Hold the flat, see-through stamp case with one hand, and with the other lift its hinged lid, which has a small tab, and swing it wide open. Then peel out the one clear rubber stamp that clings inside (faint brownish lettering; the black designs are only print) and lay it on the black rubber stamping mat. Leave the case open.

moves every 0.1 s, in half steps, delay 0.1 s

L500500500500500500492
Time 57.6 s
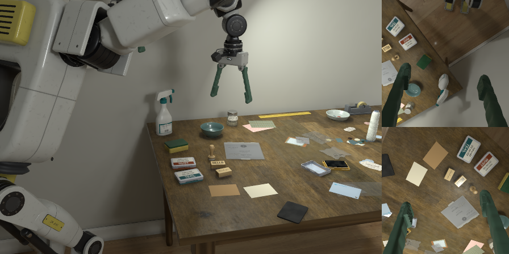C522 R535602564500600500416500554124e519502497 L437567613500600500415500553124e365477632

R502500506500498500500 L512506498498492496500
R506498514502496500497e496488512 L532516493494478490485
R509496522502494500500e493484518 L546522492492470486500
R513494526502492498497 L548522492492468486492
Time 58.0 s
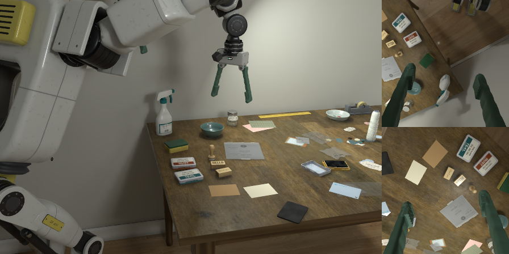C522 R537601568500600501414500551119e518500500 L444570611508600497408508539107e367481636

R513496528502490498500 L546520492490466486500
R515494533504490498497 L546516488489466484493
R515494537504488500500 L544514488488468486500
R517494541504488500497 L542514489486468486493
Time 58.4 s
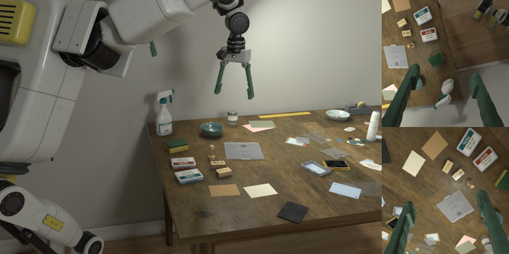C522 R539600574501600503410499544115e518498505 L453574609518598493403519517095e370489641

R519494541504488498500 L544512490486468486500
R519494541506488498497 L542512489484468487493
R517494539506488498500 L540508487484470487500
R517494539504488498500 L540506487484470487494
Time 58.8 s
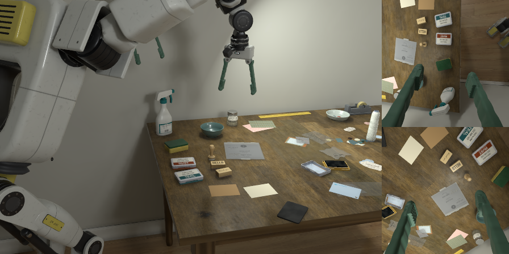C522 R543599583501600506407499536109e517497512 L462576606529595487404528491081e372496646

R517492539504488498500 L538506489482468489500
R517494541504488498495 L538506489482468489494
R519494541504488498500 L538504489482470489500
R519494539504488498497 L536502489480470489494
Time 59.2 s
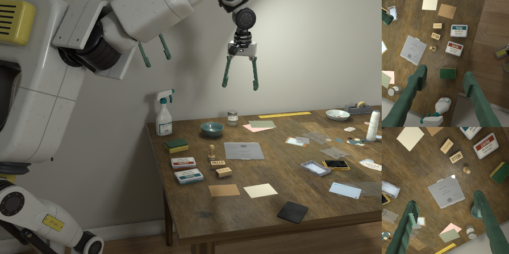C522 R548597592501600509404499526102e517496520 L471577604540590482413531462066e374503649

R517492539504488498500 L534500491478470491500
R517494539504488498497 L534500491478470491494
R517494541506488498500 L534498493480472491500
R517494539504488498497 L532498493478472491495
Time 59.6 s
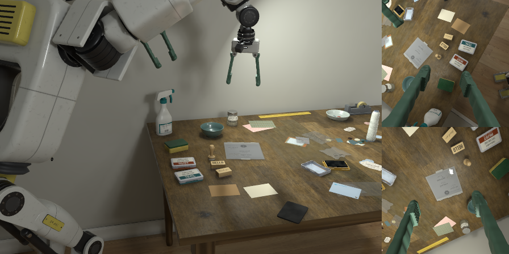C522 R551596600501599512402499518098e516497527 L478577602548585479424529442057e375510653

R517492539504488500500 L532498491478472491500
R517494539504488498500 L530498493478472493494
R517494537504488498500 L530496495476472493500
R515496535504488498496 L530494495474472493495
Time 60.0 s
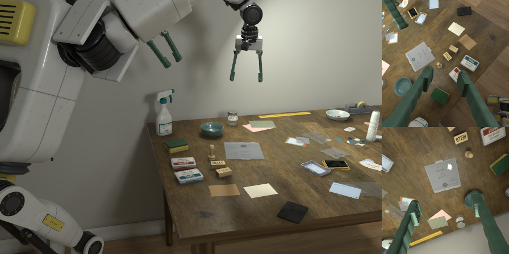C522 R555594609501599515400499508092e514497534 L485576600558578476442519421043e376517655

R515496531504490498500 L528494497476472493500
R511496526504492498500 L528494499476472493495
R509496522504494500500 L526494499474474495500
R509496518502494500500 L526494501474474495500
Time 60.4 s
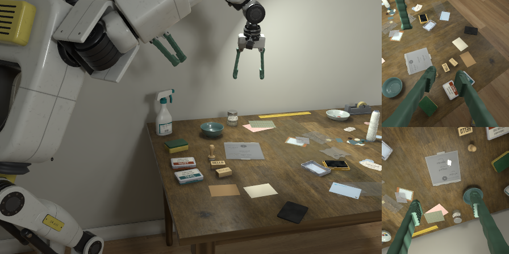C522 R558593614500599517400499502091e514499539 L491575600566571474460504409035e377524657

R508498514 L520496501482480495500
hold
hold
hold
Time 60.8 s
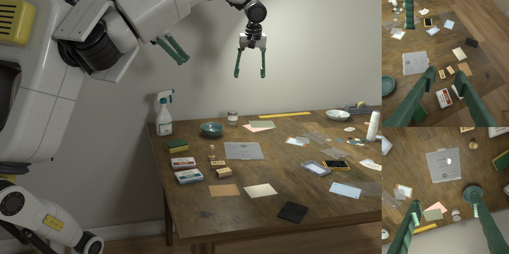C522 R558593615500599517400500501091e513499542 L493575600568569475466499406035e377527658

L500500500500500500500
R500504500 L500504502
R500512500e504510498 L500512502e500514504
R500522500e504520498 L500522500e504526504
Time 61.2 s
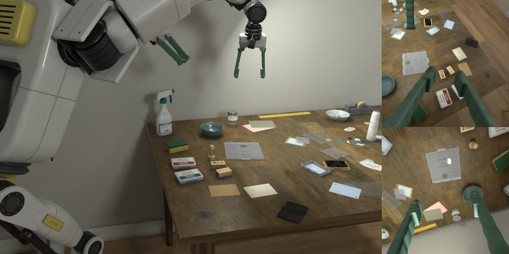C522 R558595615500599517400500501091e514500541 L493576600568569475466499406035e377528658

R500532500e506530498 L500530500e506538506
R500538500e506536498 L502536498498500500500e506544506
R500544500e506540498 L502542500e506550508
R500550498e508546500 L500550500e506556508
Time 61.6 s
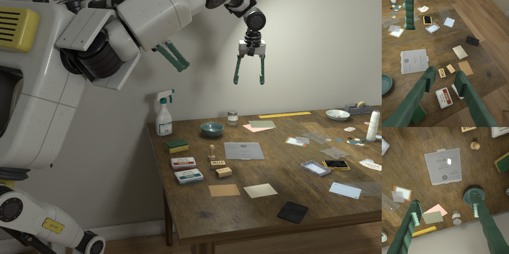C522 R558603615500599517400500501091e515508541 L493584600568568474466498406035e378538659

R500554500e510548500 L500554500e506560508
R500552500e508546500 L500552500e506556506
R502544500500500500500e506542500 L500546500e506550504
R500540500e506540500 L500540500e506546504
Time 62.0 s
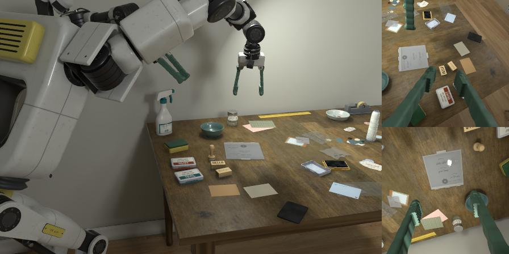C522 R558614615500599517400500501091e517518541 L493595600568568474466498406035e379550661

R500538500e504536498 L500538500e506542504
R500540500e504538498 L500540500e506542504
R500544500e506542498 L500542500e506546504
R500544500e506542498 L500544500e506548504
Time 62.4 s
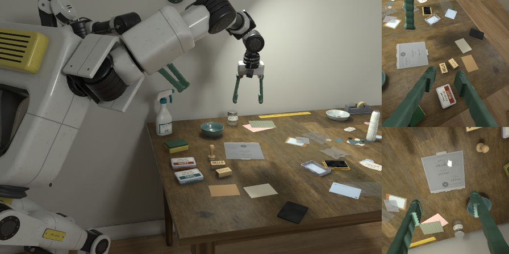C522 R558624615500599517400500501091e518526540 L493605600568568474466498406035e380559662

R500544500e506540498 L500546500e506548504
R500542500e506540500 L500542500e506546504
R500542500e506540498 L500542500e506546504
R500544500e506540498 L500544500e506548506
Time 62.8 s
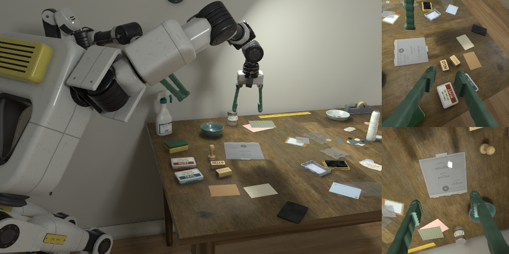C522 R558634615500599517400500501091e519535540 L493615600568568474466498406035e381570663

R500542500e506540498 L500542500e506546504
R500540500e506540498 L500540500e508544504
R500544500e506542498 L500544500e508548506
R500544500e506542500 L500544500e508548506
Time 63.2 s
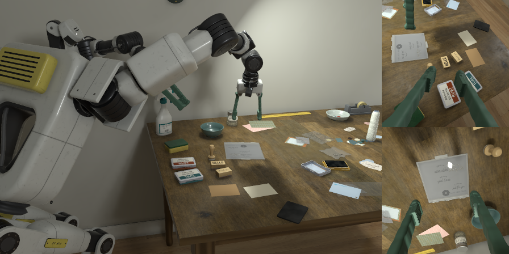C522 R558643615500599517400500501091e520544539 L493624600568568474466498406035e383580665

R500544502e508542498 L500544500e508548506
R500540502e508540498 L500540500e508544506
R500540500e506538498 L500540500e508544506
R500538500e506538498 L500540500e510546506
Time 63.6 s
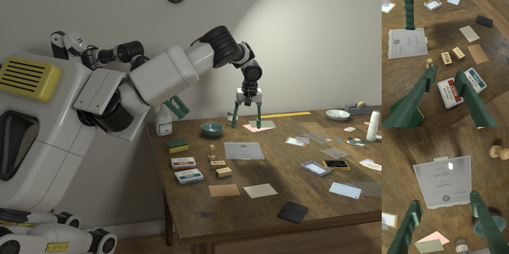C522 R558651616500599517400500501091e522552539 L493632600568568474466498406035e384590666

R500540500e506540496 L500540500e510546506
R500538500e506540496 L500538500e510544506
R500532500e506538494 L500532500502500500500e510542506
R500522500e504532494 L500524500e510534504
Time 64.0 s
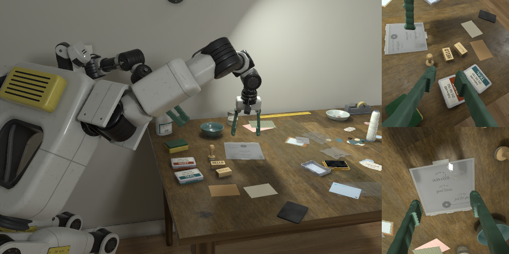C522 R558659616500599517400500501091e523561538 L493640600568568474466499406035e386600668

R500514498e502520496 L500516500e508522502
Re500508498 L500506498
hold
R500502500500500500500
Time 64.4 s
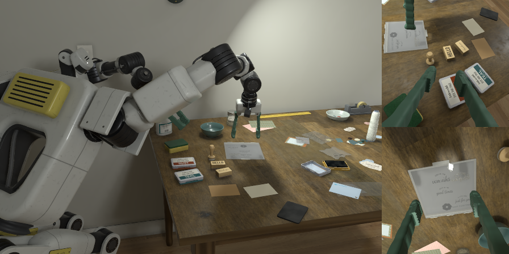C522 R558660615500599517400500501091e523563537 L493641600568568475466499406035e388602668

hold
hold
R500530502 L508506502488490500500
R500558502 L518510505476480499500
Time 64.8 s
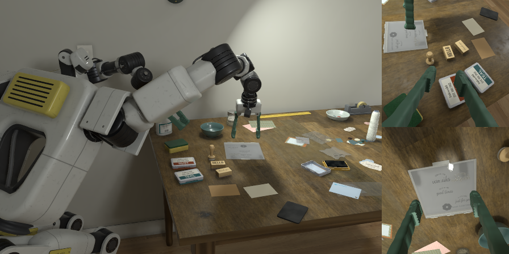C522 R558664615500599517400500501091e524564538 L494642600570567474470494405035e387604668

R500574502 L524514509472476501500
R502570502 L524514509472476501500
R500556500 L520514507470476501500
R500540500 L520512509470476501500
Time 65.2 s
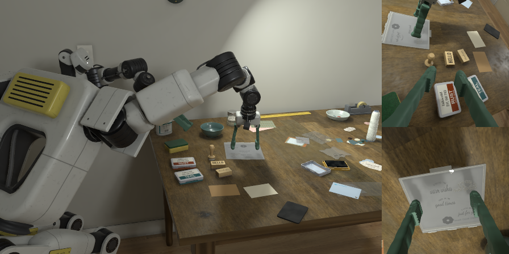C522 R559677616500599517400500501091e527571540 L499645601573563473486475404035e387613669

R500526500 L520514511472476501500
R498518500 L520514511472476501500
R488512500498510500500 L520514513470476501500
R478512501496518502500 L520516515470476501500
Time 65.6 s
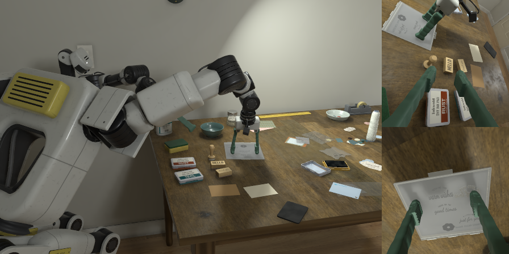C522 R557679616501599516400500506091e528573540 L503648604577558473505452412035e387622668

R474514501494524502500 L519518517472476501500
R474514499492526502500 L518518515472478501500
R472512497492524502500 L518518515470478501500
R474512499494524502500 L517518517470478501500
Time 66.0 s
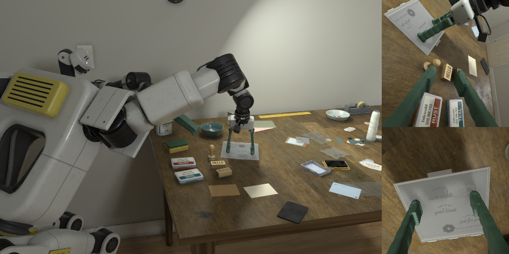C522 R553680616503599512402500520091e527572542 L506651607580554474518437425035e386631668

R478512499494522502500 L517518517470476501500
R482512497494518502500 L515518517474478503500
R488512500 L510512510484486501500
L504504504494496500500
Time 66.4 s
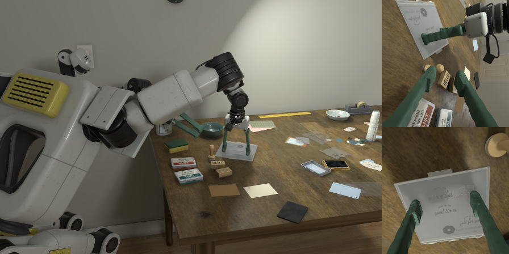C522 R549680616503600509405500531091e526572544 L509654610583550476529424441035e385638666

hold
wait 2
R498512498500502500500
hold
L502502500
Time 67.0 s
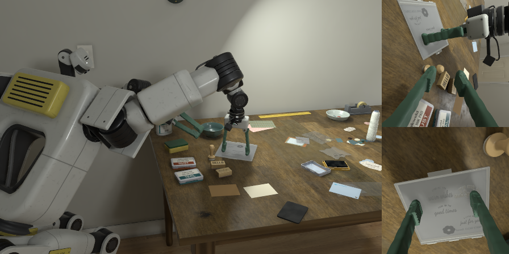C522 R549680616503600509405500532091e526572544 L509654610583550476529424441035e385639666

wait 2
L502502502
hold
R498504498 L506508504496496500500
R498490498 L512518506488490502500
R496482486498500502490 L518528509482486501500
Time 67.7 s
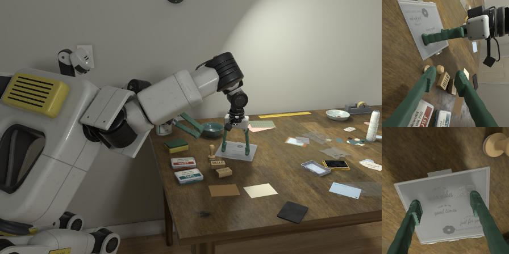C522 R549679616503600509405500532091e526571544 L511656611584550477531422445035e385641665

R489484464494500502483 L520528511480486499500
R482492439490498502462 L518528511480486501500
R480494427488496504500 L518528509478484501500
R482502433490498504473 L520530509478484501500
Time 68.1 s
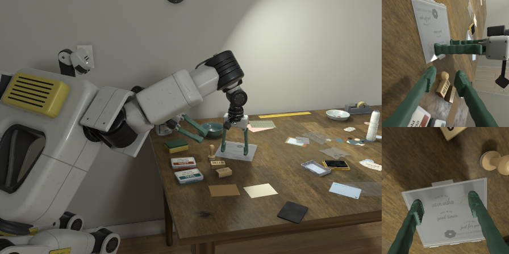C522 R545676605501600503405500530065e526568537 L515662613585547479537415462035e384648662

R486514451 L520530511480484499500
R491522474 L520528513480484499500
R498522490498498502500 L520530511480484501500
R502518500 L524530509482486501500
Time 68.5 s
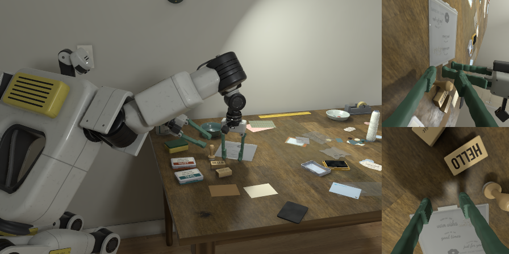C522 R543680598500600500405500530051e527570533 L519669615587545482542411480035e384655658

R502510506 L528528507484488499500
R502506510 L530524503488490500500
R504506514 L530516501492494500500
R504506514 L524510499496496500500
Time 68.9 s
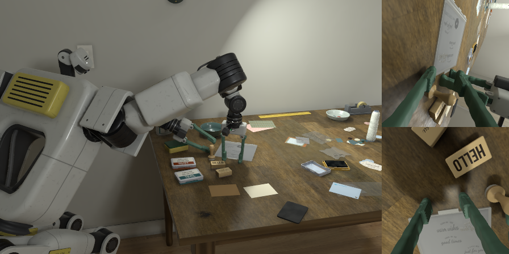C522 R543681599500600500405500530051e527570535 L525673615588544484543410491035e386657653

hold
hold
L500502502
R502506506
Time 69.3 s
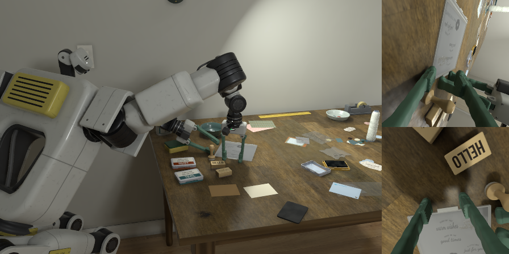C522 R544681599500600500405500530051e527570535 L527674615589544484543410492035e387657652

R502506506502500500490
R502506506502500500490
R502506506500500500490
R500506504500500500495
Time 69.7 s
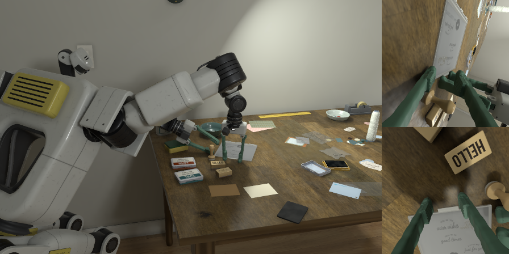C522 R544681600500600500405500530041e527570536 L527674615589544484543410492035e387657652

hold
hold
R502484502 L506500500
R502464504 L514500500
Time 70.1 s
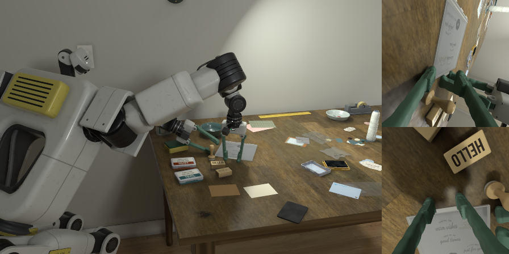C522 R544681600500600500405500530039e527569535 L527674615589544484543410492035e387657652

R500468502 L522498497
R500488500 L526498493
L518500497
L508502500
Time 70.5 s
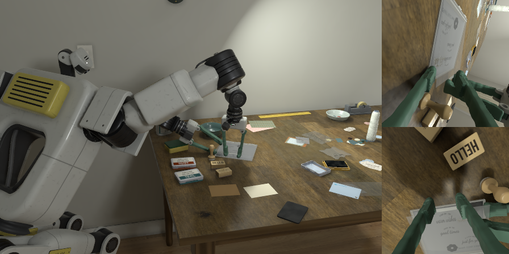C522 R544676600500600500405500530039e526567535 L532674614588544484543410492035e391654649

hold
hold
R500500500500500500513
hold
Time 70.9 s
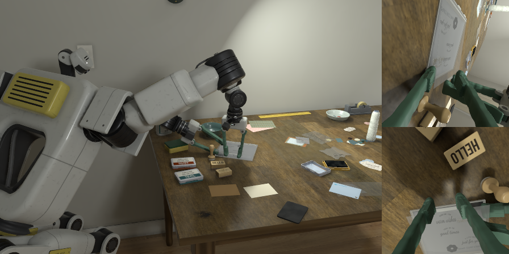C522 R544676600500600500405500530039e526567535 L532674615589544484543410492035e391654649

hold
hold
hold
L500500500
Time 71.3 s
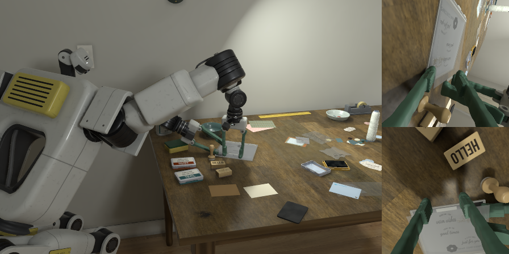C522 R544676600500600500405500530052e526567535 L532674615589544484543410492035e391654649

R500502498502500500500
R500506496514500494500 L502498500
R500512494530500491500 L502494500
R498512496538500489500 L502490498
R500512500538500489500 L504488496
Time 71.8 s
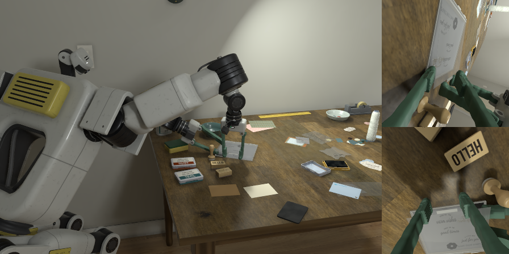C522 R544678599506598518405500530052e529573518 L532673615589544484543410492035e391654649

R500512506536500489500
R500512506534500491500 L500498500
R502508510522500495500
R505502516
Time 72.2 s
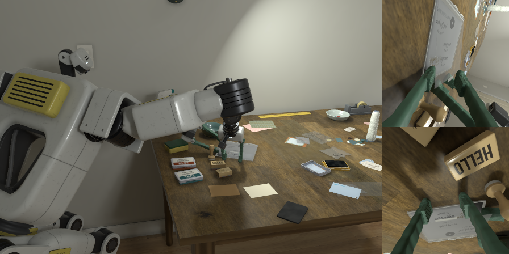C522 R544680601513591540405500530052e531585500 L532671614589544484543410492035e391653649

R503504516
R502504508500500500500
hold
hold
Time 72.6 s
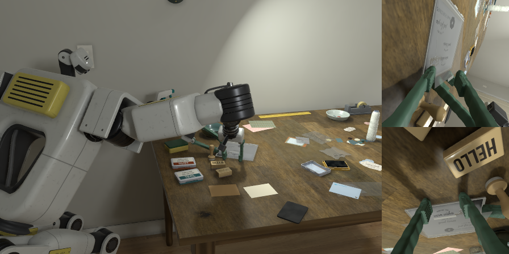C522 R544680602513591540405500530052e531584502 L532672615589544484543410492035e392653649

hold
hold
R502500502 L478500505
R502498502 L454500508
R502494504 L446502512
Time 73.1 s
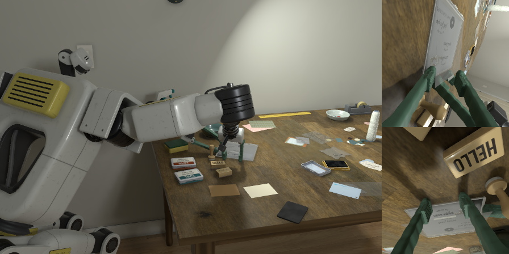C522 R545680602513591540405500530052e531584502 L529672615589544484543410492035e388656652

R500490502 L454500512500500500465
R502482502 L479502519
R502476504 L505504532500498500500
R504470508 L518504547500496500500
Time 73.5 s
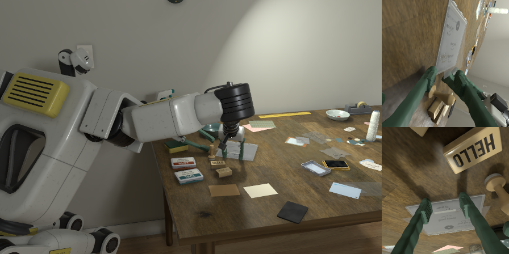C522 R545677603513591540405500530052e531582502 L522672619589544485543410492023e383658656

R504466512 L520506553500496498500
R503460516 L518506549500496498500
R505458518 L515506541500496498500
R507458520 L517506531
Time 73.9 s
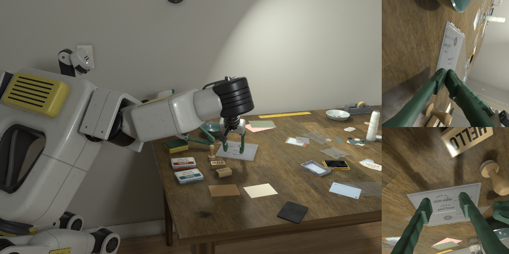C522 R546669606513591540405500530052e529578504 L526673629589543487542410494000e384656657

R507462524 L521510523500498500500
R507466526 L532514509500498500500
R507472524 L540518499
R507476524502500500500 L542516493
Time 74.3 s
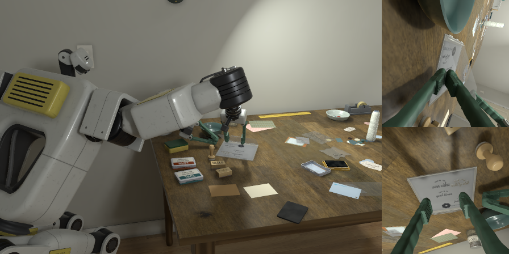C522 R547661611513591540405500530052e528572509 L532676633590543488542409494000e389653653

R507480522 L536514495
R507484522 L522518499
R507484524502500498500 L510522500
R507484526 L502526500
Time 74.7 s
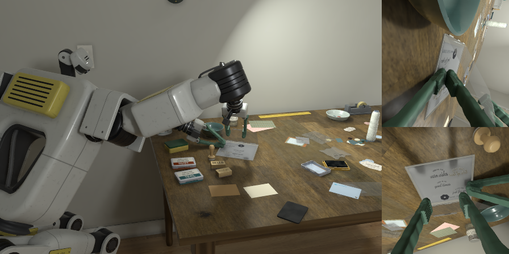C522 R549656617513590541405500530052e527570513 L538679632590542488542409494000e393651648

R509486528 L502534500
R513486534502500500500 L500534500
R515486541504500500500
R516488545504500500500
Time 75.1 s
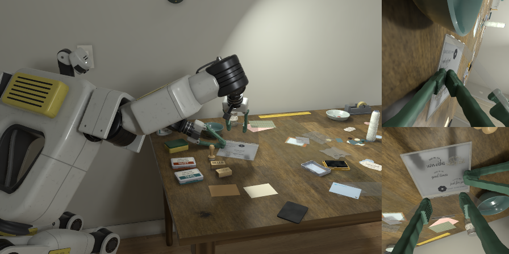C522 R550653623514590542405500530052e527567519 L539679632591541489540409494000e393652648

R518488547504500498500
R518490549504500498500
R518494549504500498500
R518498549504500498500
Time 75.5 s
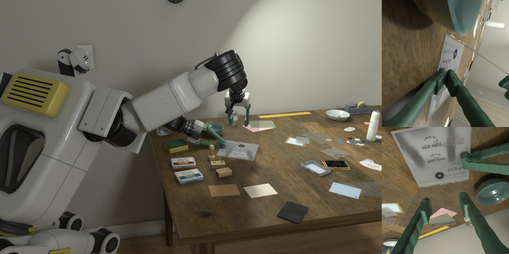C522 R554650632514588544405500530052e526566528 L539679632591541489540409494000e393652648

R516500549506500498500
R514504545
R515506539504500500500
R513508532
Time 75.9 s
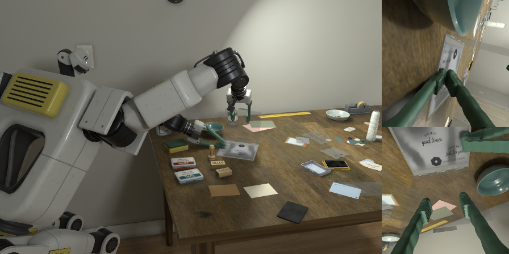C522 R556649642515587547405500530052e525566536 L539679632591541489540409494000e393652648

R513510528
R511510524
R507510516500498500496
R492516490496486498500
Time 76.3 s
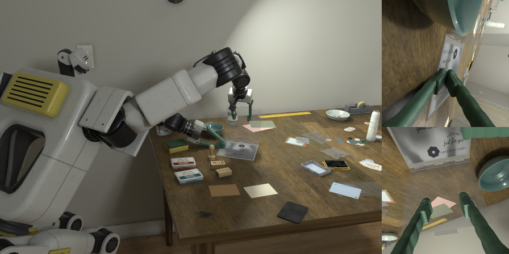C522 R558651648515587548404500530052e525567540 L539679632591541489540409494000e393652648

R477522465490474498492
R470524449488468498500
R466528445488466498496 L500532500
R468528447486466498500
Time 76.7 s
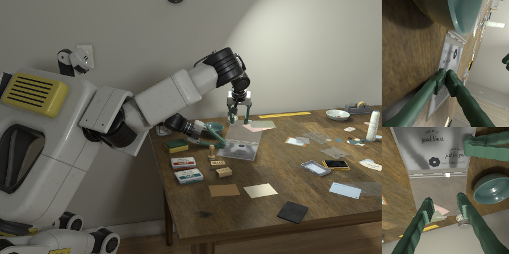C522 R553655640508589544401504511041e526566534 L539679632591541489540409494000e393652648

R470526451486466498500
R477520463486464498500
R487516474486464498496
R493514484486466498500
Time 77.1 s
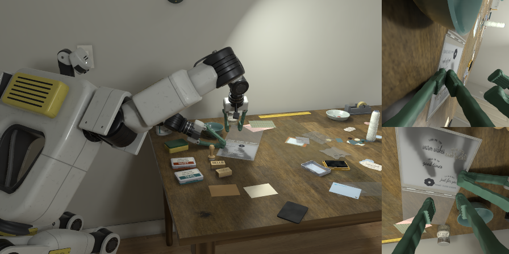C522 R546659629499594535402506481036e525564533 L539679632591541489540409494000e393652648

R492514488486466498500
R494514488486464498500
R494512488486464498496e491496534
R496512488486466498500e499508530
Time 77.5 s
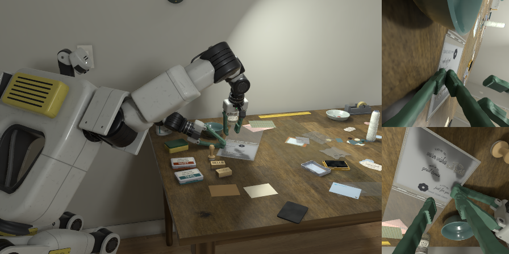C522 R544661627494596526409506458033e522562539 L539679632591541489540409494000e393652648

R494512486486466498500e497508532
R494512486486466498500e495506534
R494512488486466496496e495508534
R494512488486466496500e497512536
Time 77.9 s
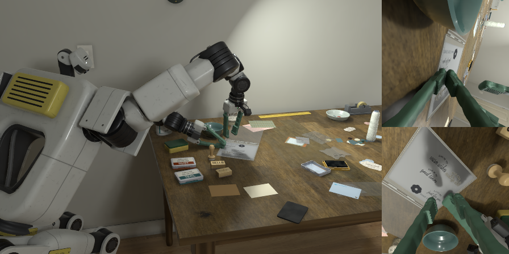C522 R542663624491599514423502436029e522564546 L539679632591541489540409494000e393652648

R496514486486466498500e497516536
R496512488486466498500e495514536
R494514488486464498496e491508538
R496512488486464496500e489504536
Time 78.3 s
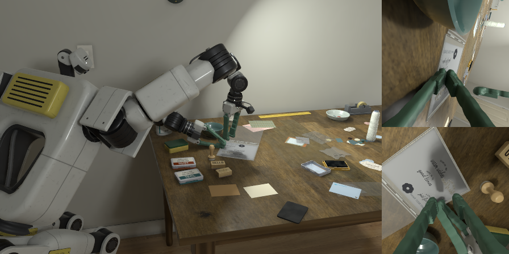C522 R540665621491600502442497419025e521567553 L539679632591541489540409494000e393652648

R496512486486466496500e495514532
R496512488486466498500e503528526
R496512488486468498500e505534526
R498508492490480498500e503524518
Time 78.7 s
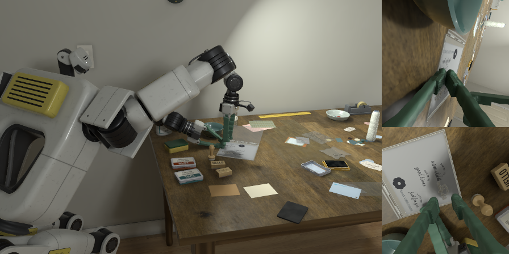C522 R539667618495599491465490407024e521572559 L539679632591541489540409494000e393652648

R500504498496492500497
hold
hold
hold
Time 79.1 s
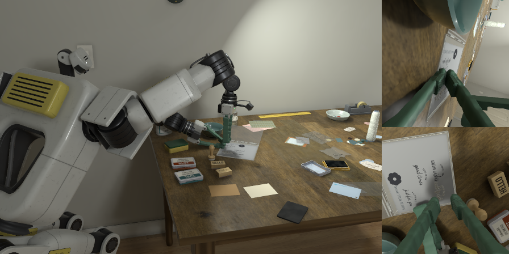C522 R538667617496599488471487405021e521573560 L539679632591541489540409494000e393652648

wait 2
R504504502
R506506502
R506508502
hold
R504504502
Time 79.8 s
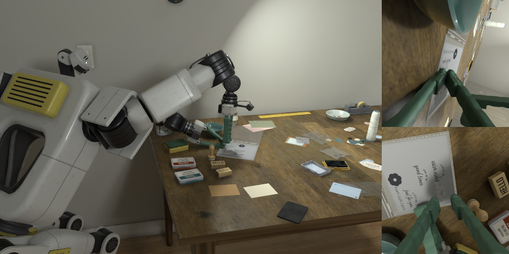C522 R539667617496599488471487405021e521573560 L539679632591541489540409494000e393652648

hold
R504504502
R508520506
R514544512e510534512
R514554512e512542514
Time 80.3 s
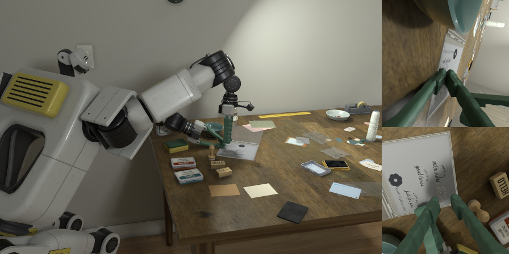C522 R540671618496599488471487405021e522576562 L539679632591541489540409494000e393652648

R510550508
R506536504
R504528502
R504524500
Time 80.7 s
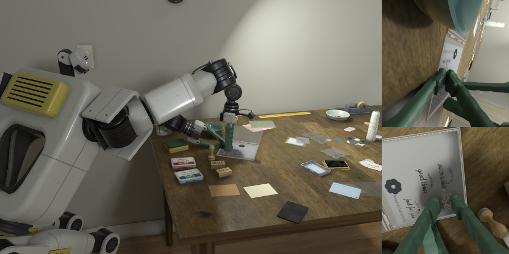C522 R541679619496599487471487405021e523581563 L539679632591541489540409494000e393652648

R504522500
R502516498
R500516494e500492494
R498516488
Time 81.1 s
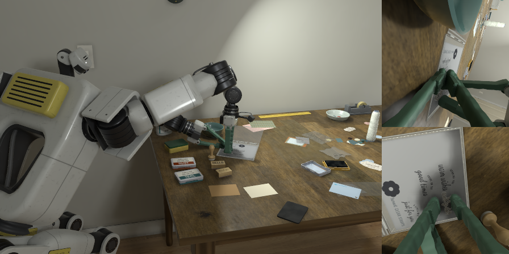C522 R541681619496599489471488405020e524581562 L539679632591541489540409494000e393652648

R497516484
R497516482
hold
hold
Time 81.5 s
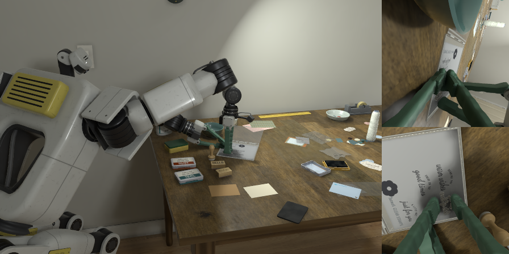C522 R540680618497599490471489405021e524580560 L539679631591541489540409494000e393652648

hold
R500516488
R501516484
hold
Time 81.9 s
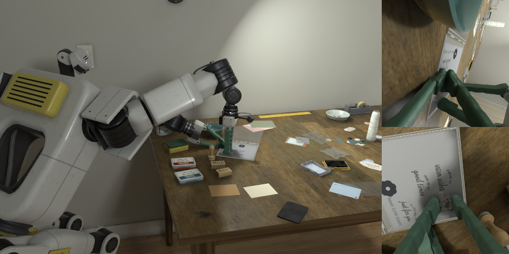C522 R540680617497599490471489405022e525580559 L539679631591541488540409494000e393652648

hold
R500518488
hold
L500534504
R501522484494500502500 L500542504
R501524480492500502500e498504508 L500548504
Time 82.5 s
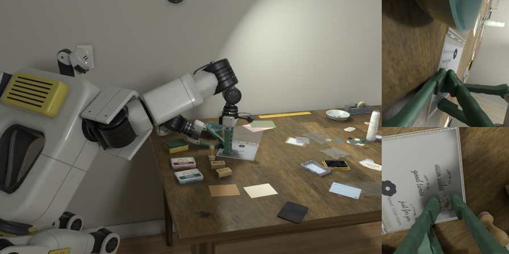C522 R540680617497599490471489405022e525580559 L539679631591540488540408494000e393652648

R501528476490500504500e496500510 L500550504
R501530476e496502510
Re498502506
hold
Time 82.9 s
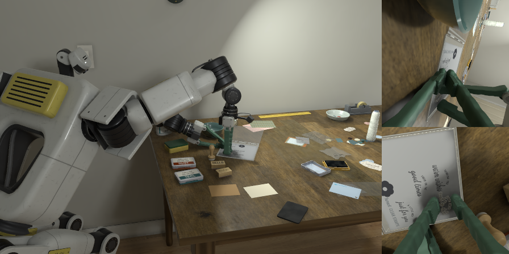C522 R540680616497599489471488405022e524578559 L539679631591539488539408494000e393652648

R503530480
L500550506
R503528482
R502516492496500502500
R502502500502500500500
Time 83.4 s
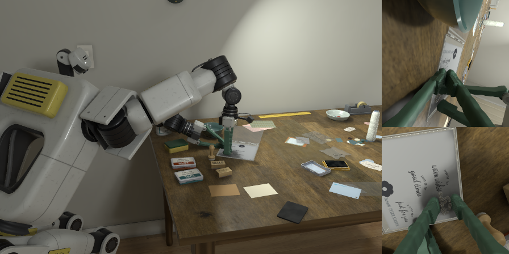C522 R540680616497599489471489405021e524577559 L539679631591539488539408494000e393652648

R502500498506500498500
R502502496508500498500
R502506498
R504510502 L500550506
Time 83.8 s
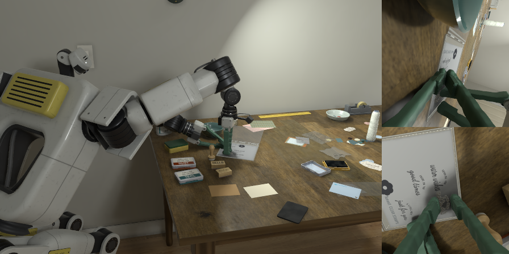C522 R539680615498600494471494405021e526577553 L539679631591540488539408494000e392652648

R504510506
R506508508
R508508510
R508508512
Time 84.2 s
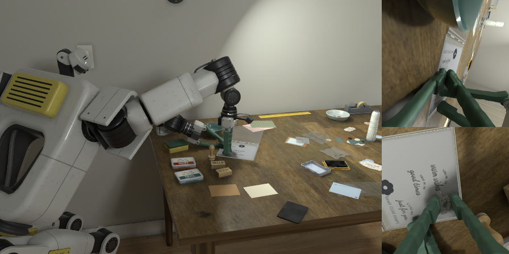C522 R540680616498600494471494405021e526577554 L539679631591540488539408494000e393652648

R508508512
R506506510
R506508506
R506508506
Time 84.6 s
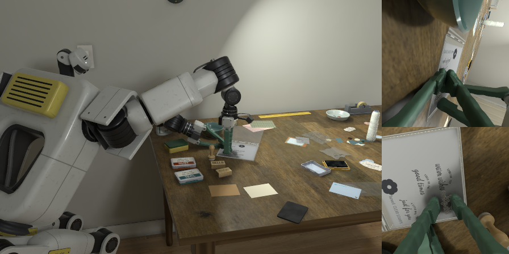C522 R540680618498600494471494405021e525577556 L539679631591540488539408494000e393652648

R506508506
R506508506
hold
hold
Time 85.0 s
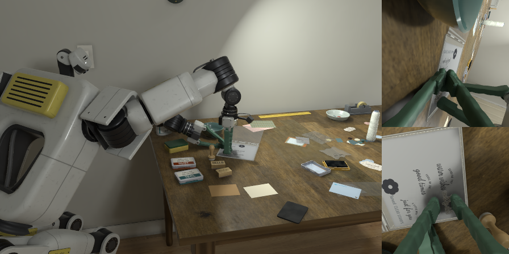C522 R540681618498600494471494405021e525577557 L539679631591540488539408494000e393652648

R504502500
R502496494
R501496484
R499502480
R500510486
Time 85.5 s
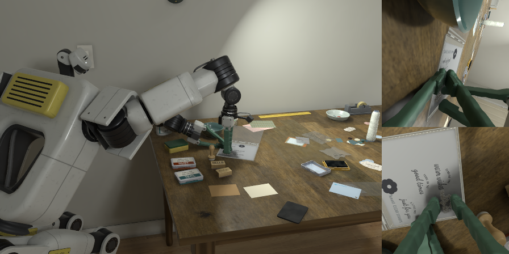C522 R539679615498600494471494405021e526576553 L539679631591540488539408494000e393652648

R502516496
R504512504
R506508508
R506508512
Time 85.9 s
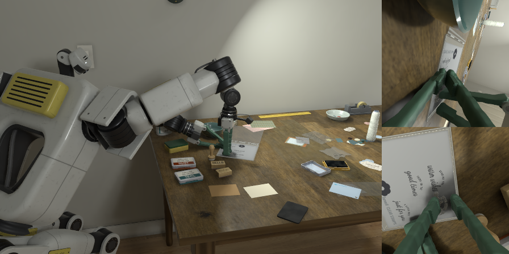C522 R539680614498600494471494405020e526577553 L539679631591540488539408494000e393652648

R508508512500500500503
R506508510500500500503
hold
hold
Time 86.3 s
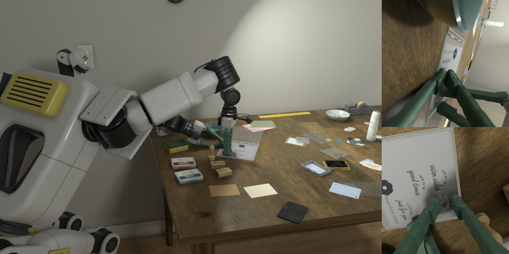C522 R539680616499600494471494405023e526577554 L539679631591540488539408494000e393652648

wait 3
R504508498
R502508494
R502512494
R504520496
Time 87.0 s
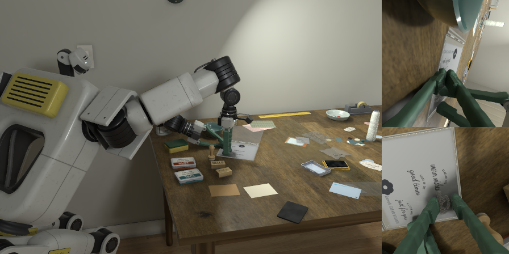C522 R539680615499600495471495405023e526577552 L539679631591540488539408494000e393652648

R506520502
R506520504
R506518504
R506518504
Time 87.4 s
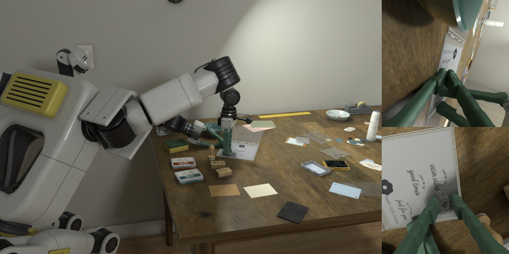C522 R539680615499600495471495405022e526577553 L539679631591540488539408494000e393652648

hold
hold
R508518508
R508518510
hold
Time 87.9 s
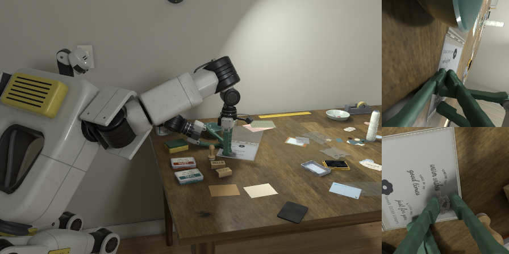C522 R539680615499600494471494405021e526577554 L539679631591540488539408494000e393652648

hold
R510522512
R510524514
R508524510
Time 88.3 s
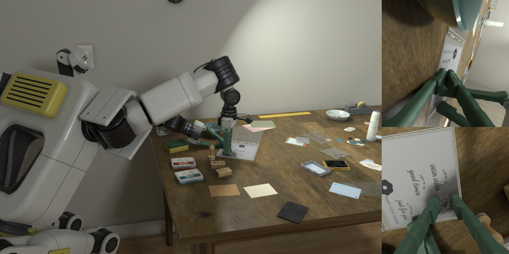C522 R540681617499600495471495405022e525577555 L539679631591540488539408494000e393652648

hold
hold
R506516506
R508510508
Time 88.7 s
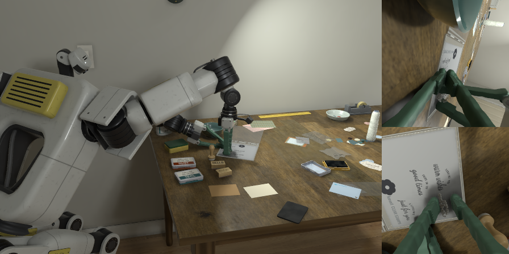C522 R540681617499600495471495405022e525577555 L539679631591540488539408494000e393652648

R508508510
R508508510500500502493
R508508510
R508508508498500500490
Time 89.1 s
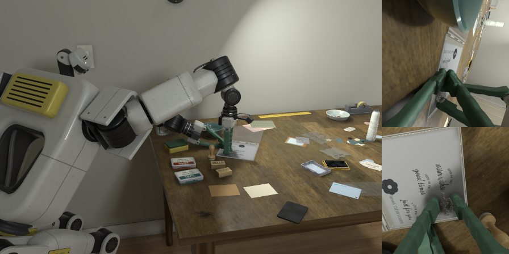C522 R540681618498600495471495405021e525577556 L539679631591540488539408494000e393652648

R506510506498500500500
R506510506500500500492
R506512506500500502493
R506512504498500502495
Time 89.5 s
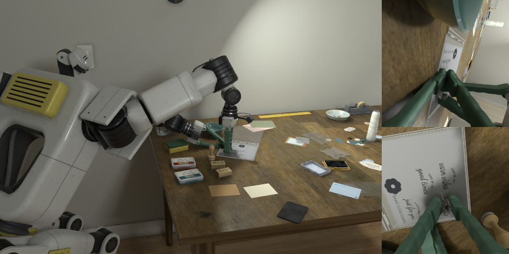C522 R541681620498600495471495405002e524577558 L539679631591540488539408494000e393652648

R506512504
R506512506
hold
hold
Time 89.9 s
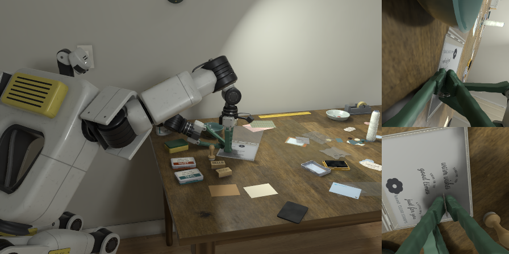C522 R541681620498600494471494405001e524578559 L539679631591540488539408494000e393652648

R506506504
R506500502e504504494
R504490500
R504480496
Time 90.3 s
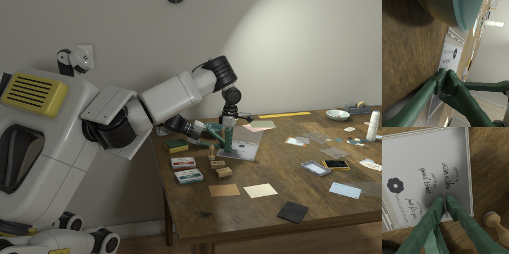C522 R541680620498600494471494405001e524578558 L539679631591540488539408494000e393653648

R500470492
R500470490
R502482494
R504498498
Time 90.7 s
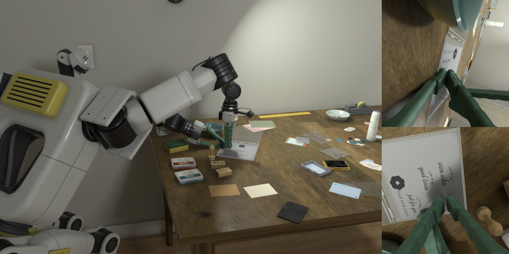C522 R540673618498600495471494405000e524574555 L539679631591540488539408494000e393652648

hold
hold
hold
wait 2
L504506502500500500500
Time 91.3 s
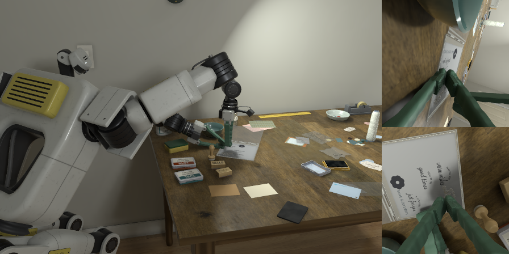C522 R540673618498600494471494405000e524574555 L539679631591540488539408494000e393652648

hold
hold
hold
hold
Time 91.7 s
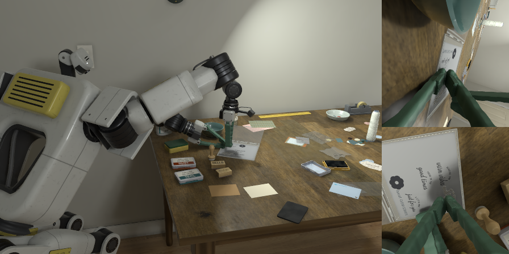C522 R541673618498600494471494405000e524574555 L539678631591539488539408494000e393652648

R500508492500492500522 L498522500498500504500
R499514484500482500500 L498534502498500506500
R501518480500480500500 L498546502500500508500
R501520482500482500500 L498556502500500508500
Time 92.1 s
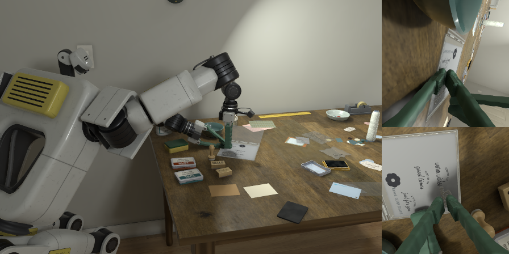C522 R540675615499600494482494402022e525574553 L539679631591540488539408494000e393652647

R502522490500488500500 L498556502
R504524498
R506522502
R506518502
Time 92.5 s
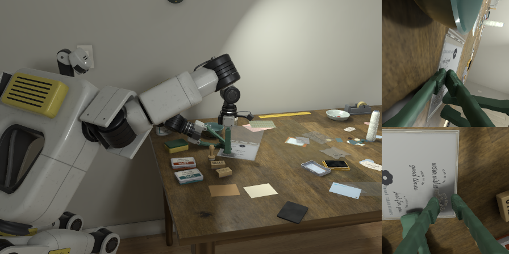C522 R540678614500600494486494401022e526575552 L539679631591539488539408494000e393652647

R504518502
R504520502
hold
R506512502
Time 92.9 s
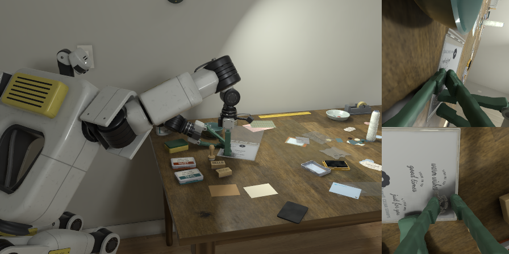C522 R540680614500600495486495401021e526576552 L539679631591539488539408494000e393652647

hold
hold
R506512508
R508512512
hold
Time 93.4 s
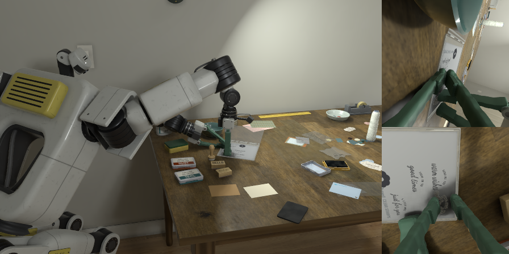C522 R540680614500600494485494401021e526576553 L539679631591539488539408494000e393652647

R506512510
hold
hold
R506516510
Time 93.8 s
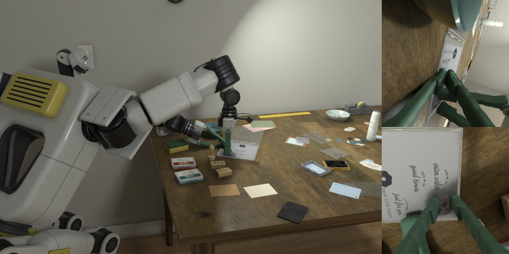C522 R540680614500600494485494401021e526576553 L539679631591539488539408494000e393652647

R506520512
R506520512
hold
hold
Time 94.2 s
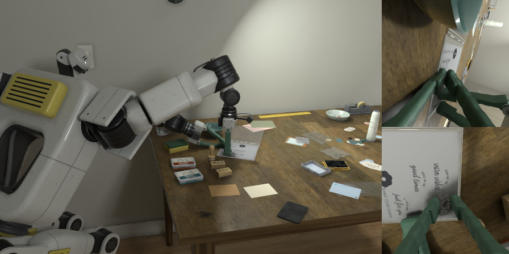C522 R540680615500600494485495401021e525576554 L539679631591539488539408494000e393652647

R506520510
R506516506
hold
hold
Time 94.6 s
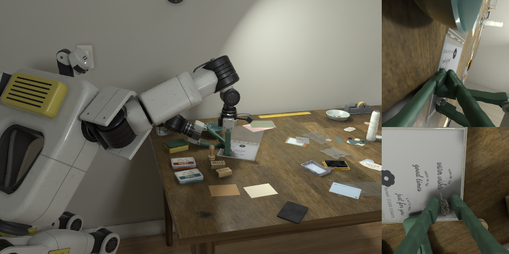C522 R540681616500600494485494401021e525577555 L539679631591539488539408494000e393652647

R506518506498500502492
R506518508
hold
R506516502498500500500
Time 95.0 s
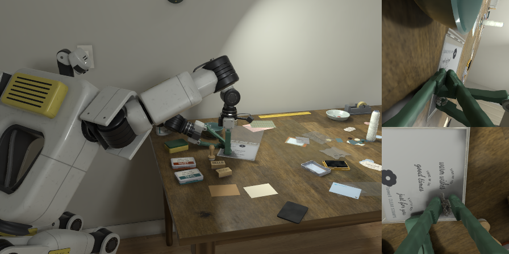C522 R540681617499600494485494401012e525577556 L539679631591539488539408494000e393652647

hold
hold
hold
hold
R506512504498500502494
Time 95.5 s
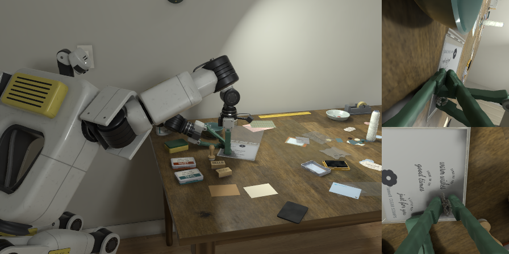C522 R540681617500600495485495401012e525577555 L539679631591539488539408494000e393652647

R506510506498500502488
R506506510
R506504508
R506504506500500500500
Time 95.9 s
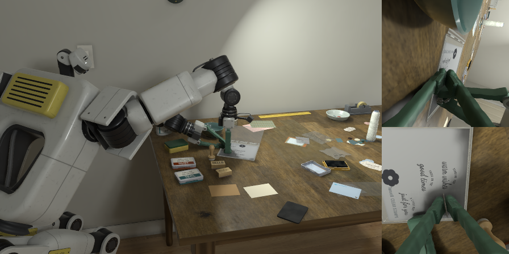C522 R540681618499600494486494401001e524577557 L539679631591539488539408494000e393652647

hold
hold
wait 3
R506508502
hold
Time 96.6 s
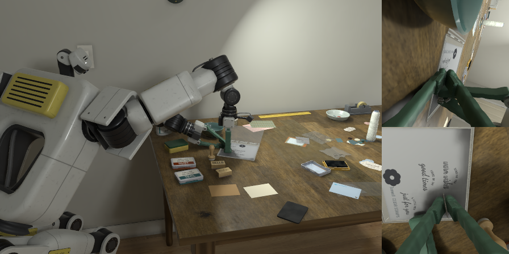C522 R540681619500600494486494401001e524577557 L539679631591539488539408494000e393652647

hold
hold
R512478500 L498530502
R520450495 L496504502500500510510
R529438469502500500500 L492480494498500506508
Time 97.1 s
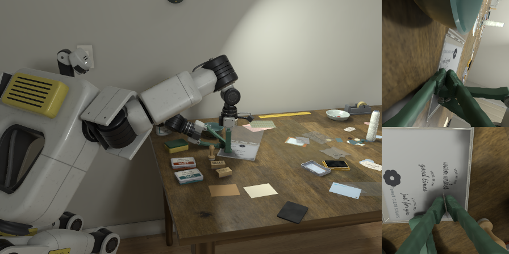C522 R543676618499600494486494401001e523574556 L539679631590542488542409494000e394651648

R534444439504500500500 L487456484498500502519
R539462417506500500500 L481436471
R541482405506500500500 L479424465500500500525
R541492401506500498500e514492396 L479424463
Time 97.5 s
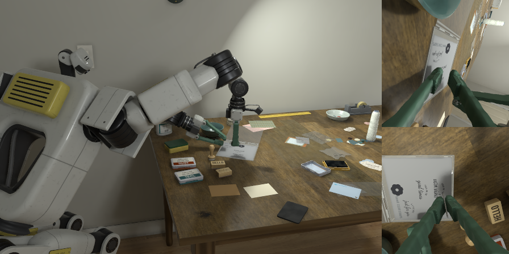C522 R549667605500600498486498401001e527570536 L536668627590543488542410495024e392649651

R537492409504500498500e501482408 L479430465
R522494443502500500500e496486448 L485454477e504470514
L494484492e501462522
Le499464522
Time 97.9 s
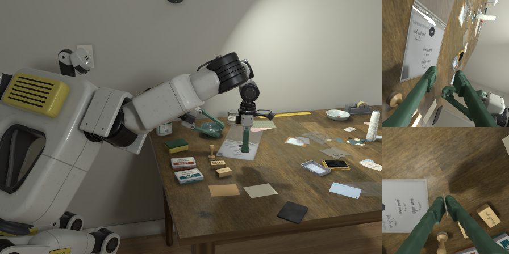C522 R555666589500600502486502401001e527567523 L532656621590543488542410495033e393643654

Le499464520
R500500500 L500500498500500500507e499462520
R511496470502500498500 L494488492e501460518
R530492431506500498500e496496428 L490472488e502466514
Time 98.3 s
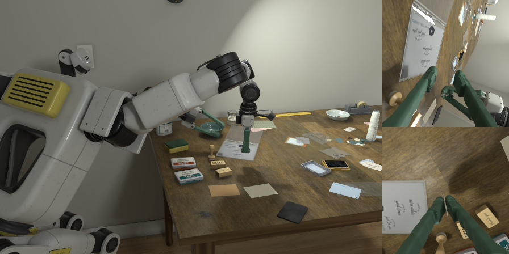C522 R556666588500600501486501401001e527567521 L532656621590543488542410495033e393635658

R541490405508500500500e493500404 L492474486
R541490399506500500500e489502406 L496486490
R539496401506500498500e487508412
R539502403504500498500e483506419 L500502502
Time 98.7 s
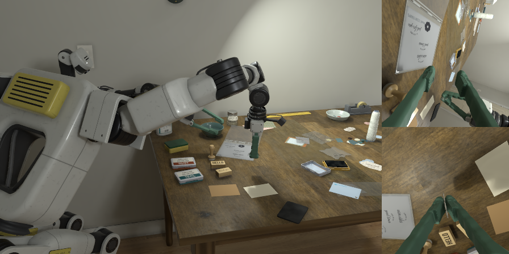C522 R564664569501600507486507401001e524568500 L531651619590543488542410495040e393633659

R541508401504500498500e483512425
R541510399504500498500e485524425
R539514399506500498500e486534429
R541514401506500498500e486532437
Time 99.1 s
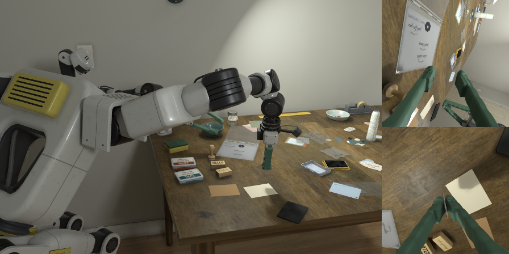C522 R573666544502599513486513402001e521574484 L531651619590543488542410495040e393633659

R541514403504500498500e482518449
R539514403504502498500e477494463
R537512403504502498500e479490471 L500502500
R537510405506500498500
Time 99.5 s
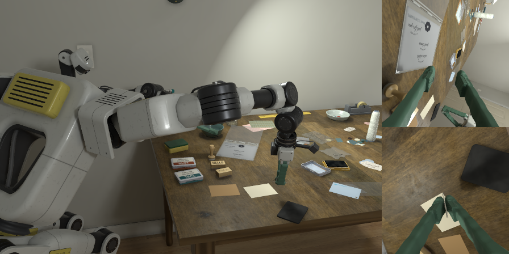C522 R580668526502599517486517403001e516575475 L531651619590543488542410495040e393633659

R533510421
R526508441502500498500
R515504466
hold
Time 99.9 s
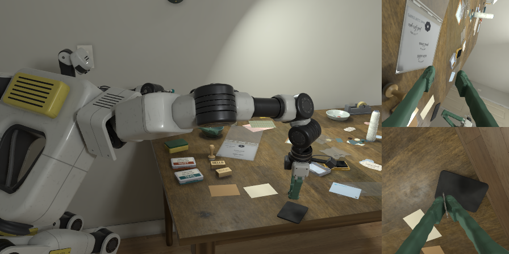C522 R586670511503598520486521403001e515576472 L531652619590543488543410495040e393633659

R500500498500500500500
hold
hold
R500516502 L500500500
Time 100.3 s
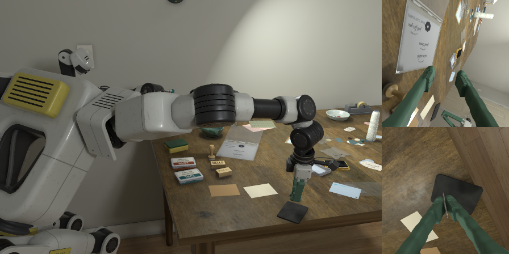C522 R586670510503598521486521403001e515576471 L531652619590543488543410495040e393633659

R498538502
R498544502
R498536502
R498524500
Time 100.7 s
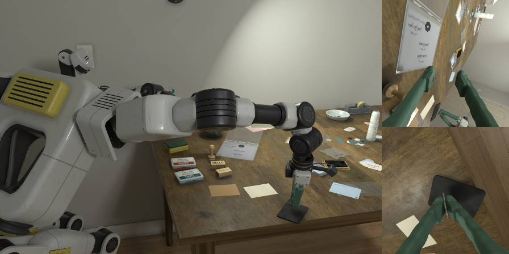C522 R586678510503598521486521403001e516580471 L531652619590543488543410495040e393633659

R500514500
R500508500
R500504500500500500510
R500498502500500500508
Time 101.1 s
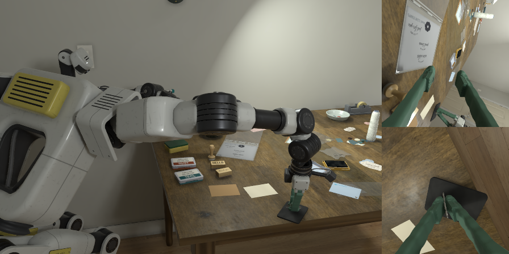C522 R586680510503598521486521403001e516581470 L531652619590543488542410495040e393633659

R500494504500500500520
R500492502
R500494496500500500522
R500494494
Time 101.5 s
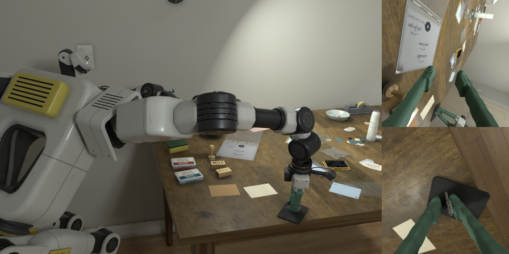C522 R586679511503598521486521403022e516580470 L531652619590543488542410495040e393633659

R498496492500500500513
R498498494
R500498492500500500505
R500498494
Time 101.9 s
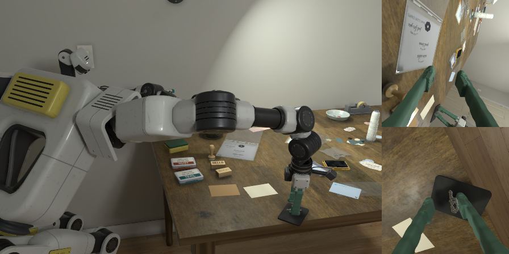C522 R586678509503598521486521403043e515580470 L531652619590543488542410495040e393633659

R498498494
R498498496
R500498498
hold
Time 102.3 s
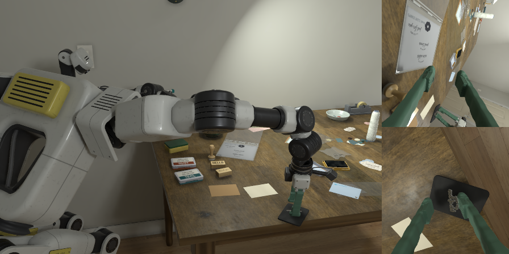C522 R586678508503598521486521403046e515579469 L531652619590543488542410495040e393633659

hold
hold
hold
hold
R498498498
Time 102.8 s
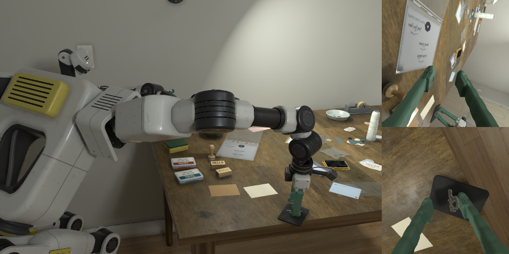C522 R586678508503598521486521403046e515579469 L531652619590543488543410495040e393633659

R496496498
hold
R498498500
hold
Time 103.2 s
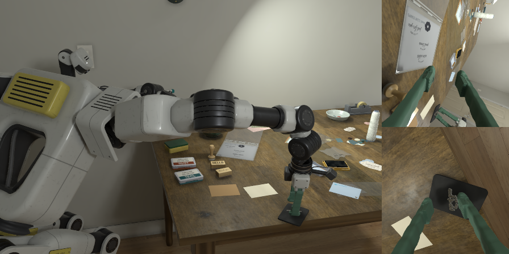C522 R585677508503598521486521403046e514579469 L531652619590543488543410495040e393633659

hold
R500496498
R500492496500500500506
R500492494
R498494494500500500512
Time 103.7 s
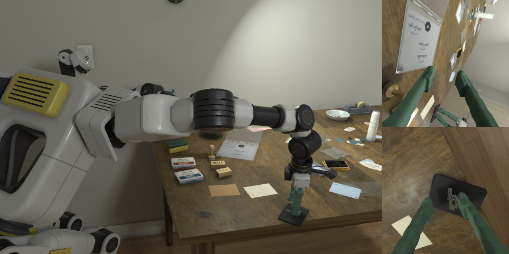C522 R585676507503598521486521403047e514578469 L531652619590543488542410495040e393633659

R498496494
R498496492500500500508
R500496492
R500492494500500500504
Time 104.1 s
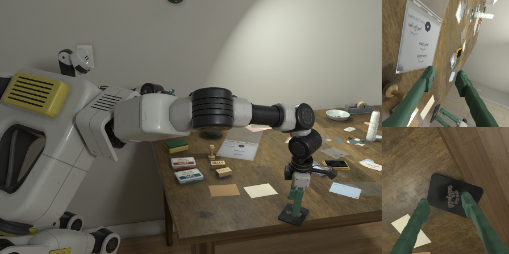C522 R585675506503598521486521403064e513577468 L531652619590543488542410495040e393633659

R498476498
R498454502500500500505
R498434508
R499422516500500500504
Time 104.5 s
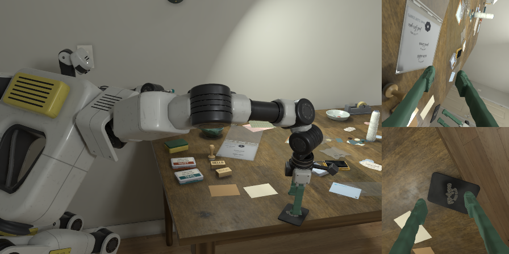C522 R585668506504598521486521403073e511572469 L531652619590543488543410495040e393633659

R499422522
R497426522500500502503
R497438520
R499454516
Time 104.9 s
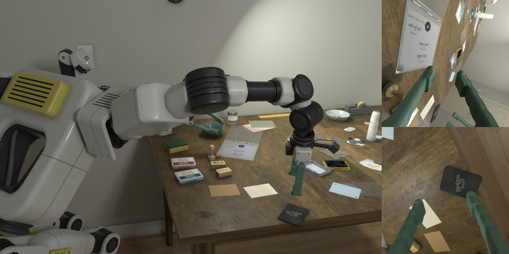C522 R584650510503598520486521403080e509563475 L531652619590543488542410495040e393633659

R500476508
hold
R500500500
hold
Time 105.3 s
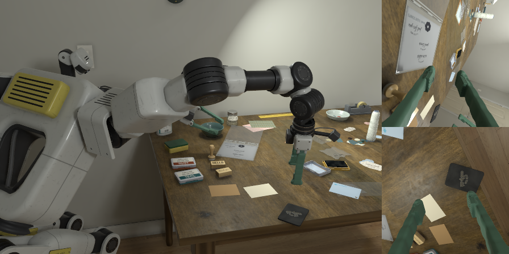C522 R584647511503598521486521403080e509561476 L531652619590543488543410495040e393633659

hold
hold
hold
hold
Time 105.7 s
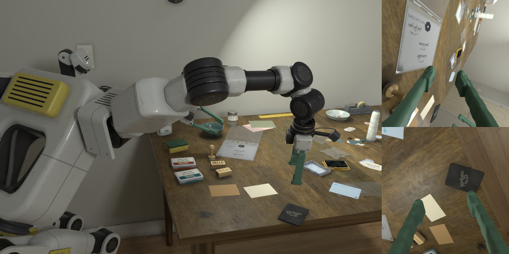C522 R584647511503598521486521403080e509561476 L531652619590543488543410495040e393633659

hold
hold
hold
hold
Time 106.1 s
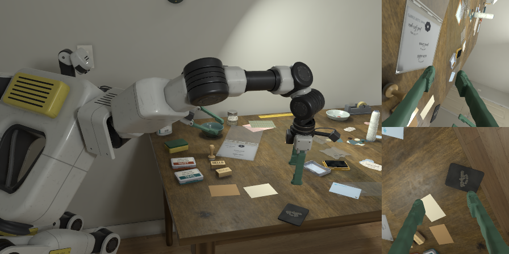C522 R584647511503598521486521403080e509561476 L531652619590543488543410495040e393633659

done
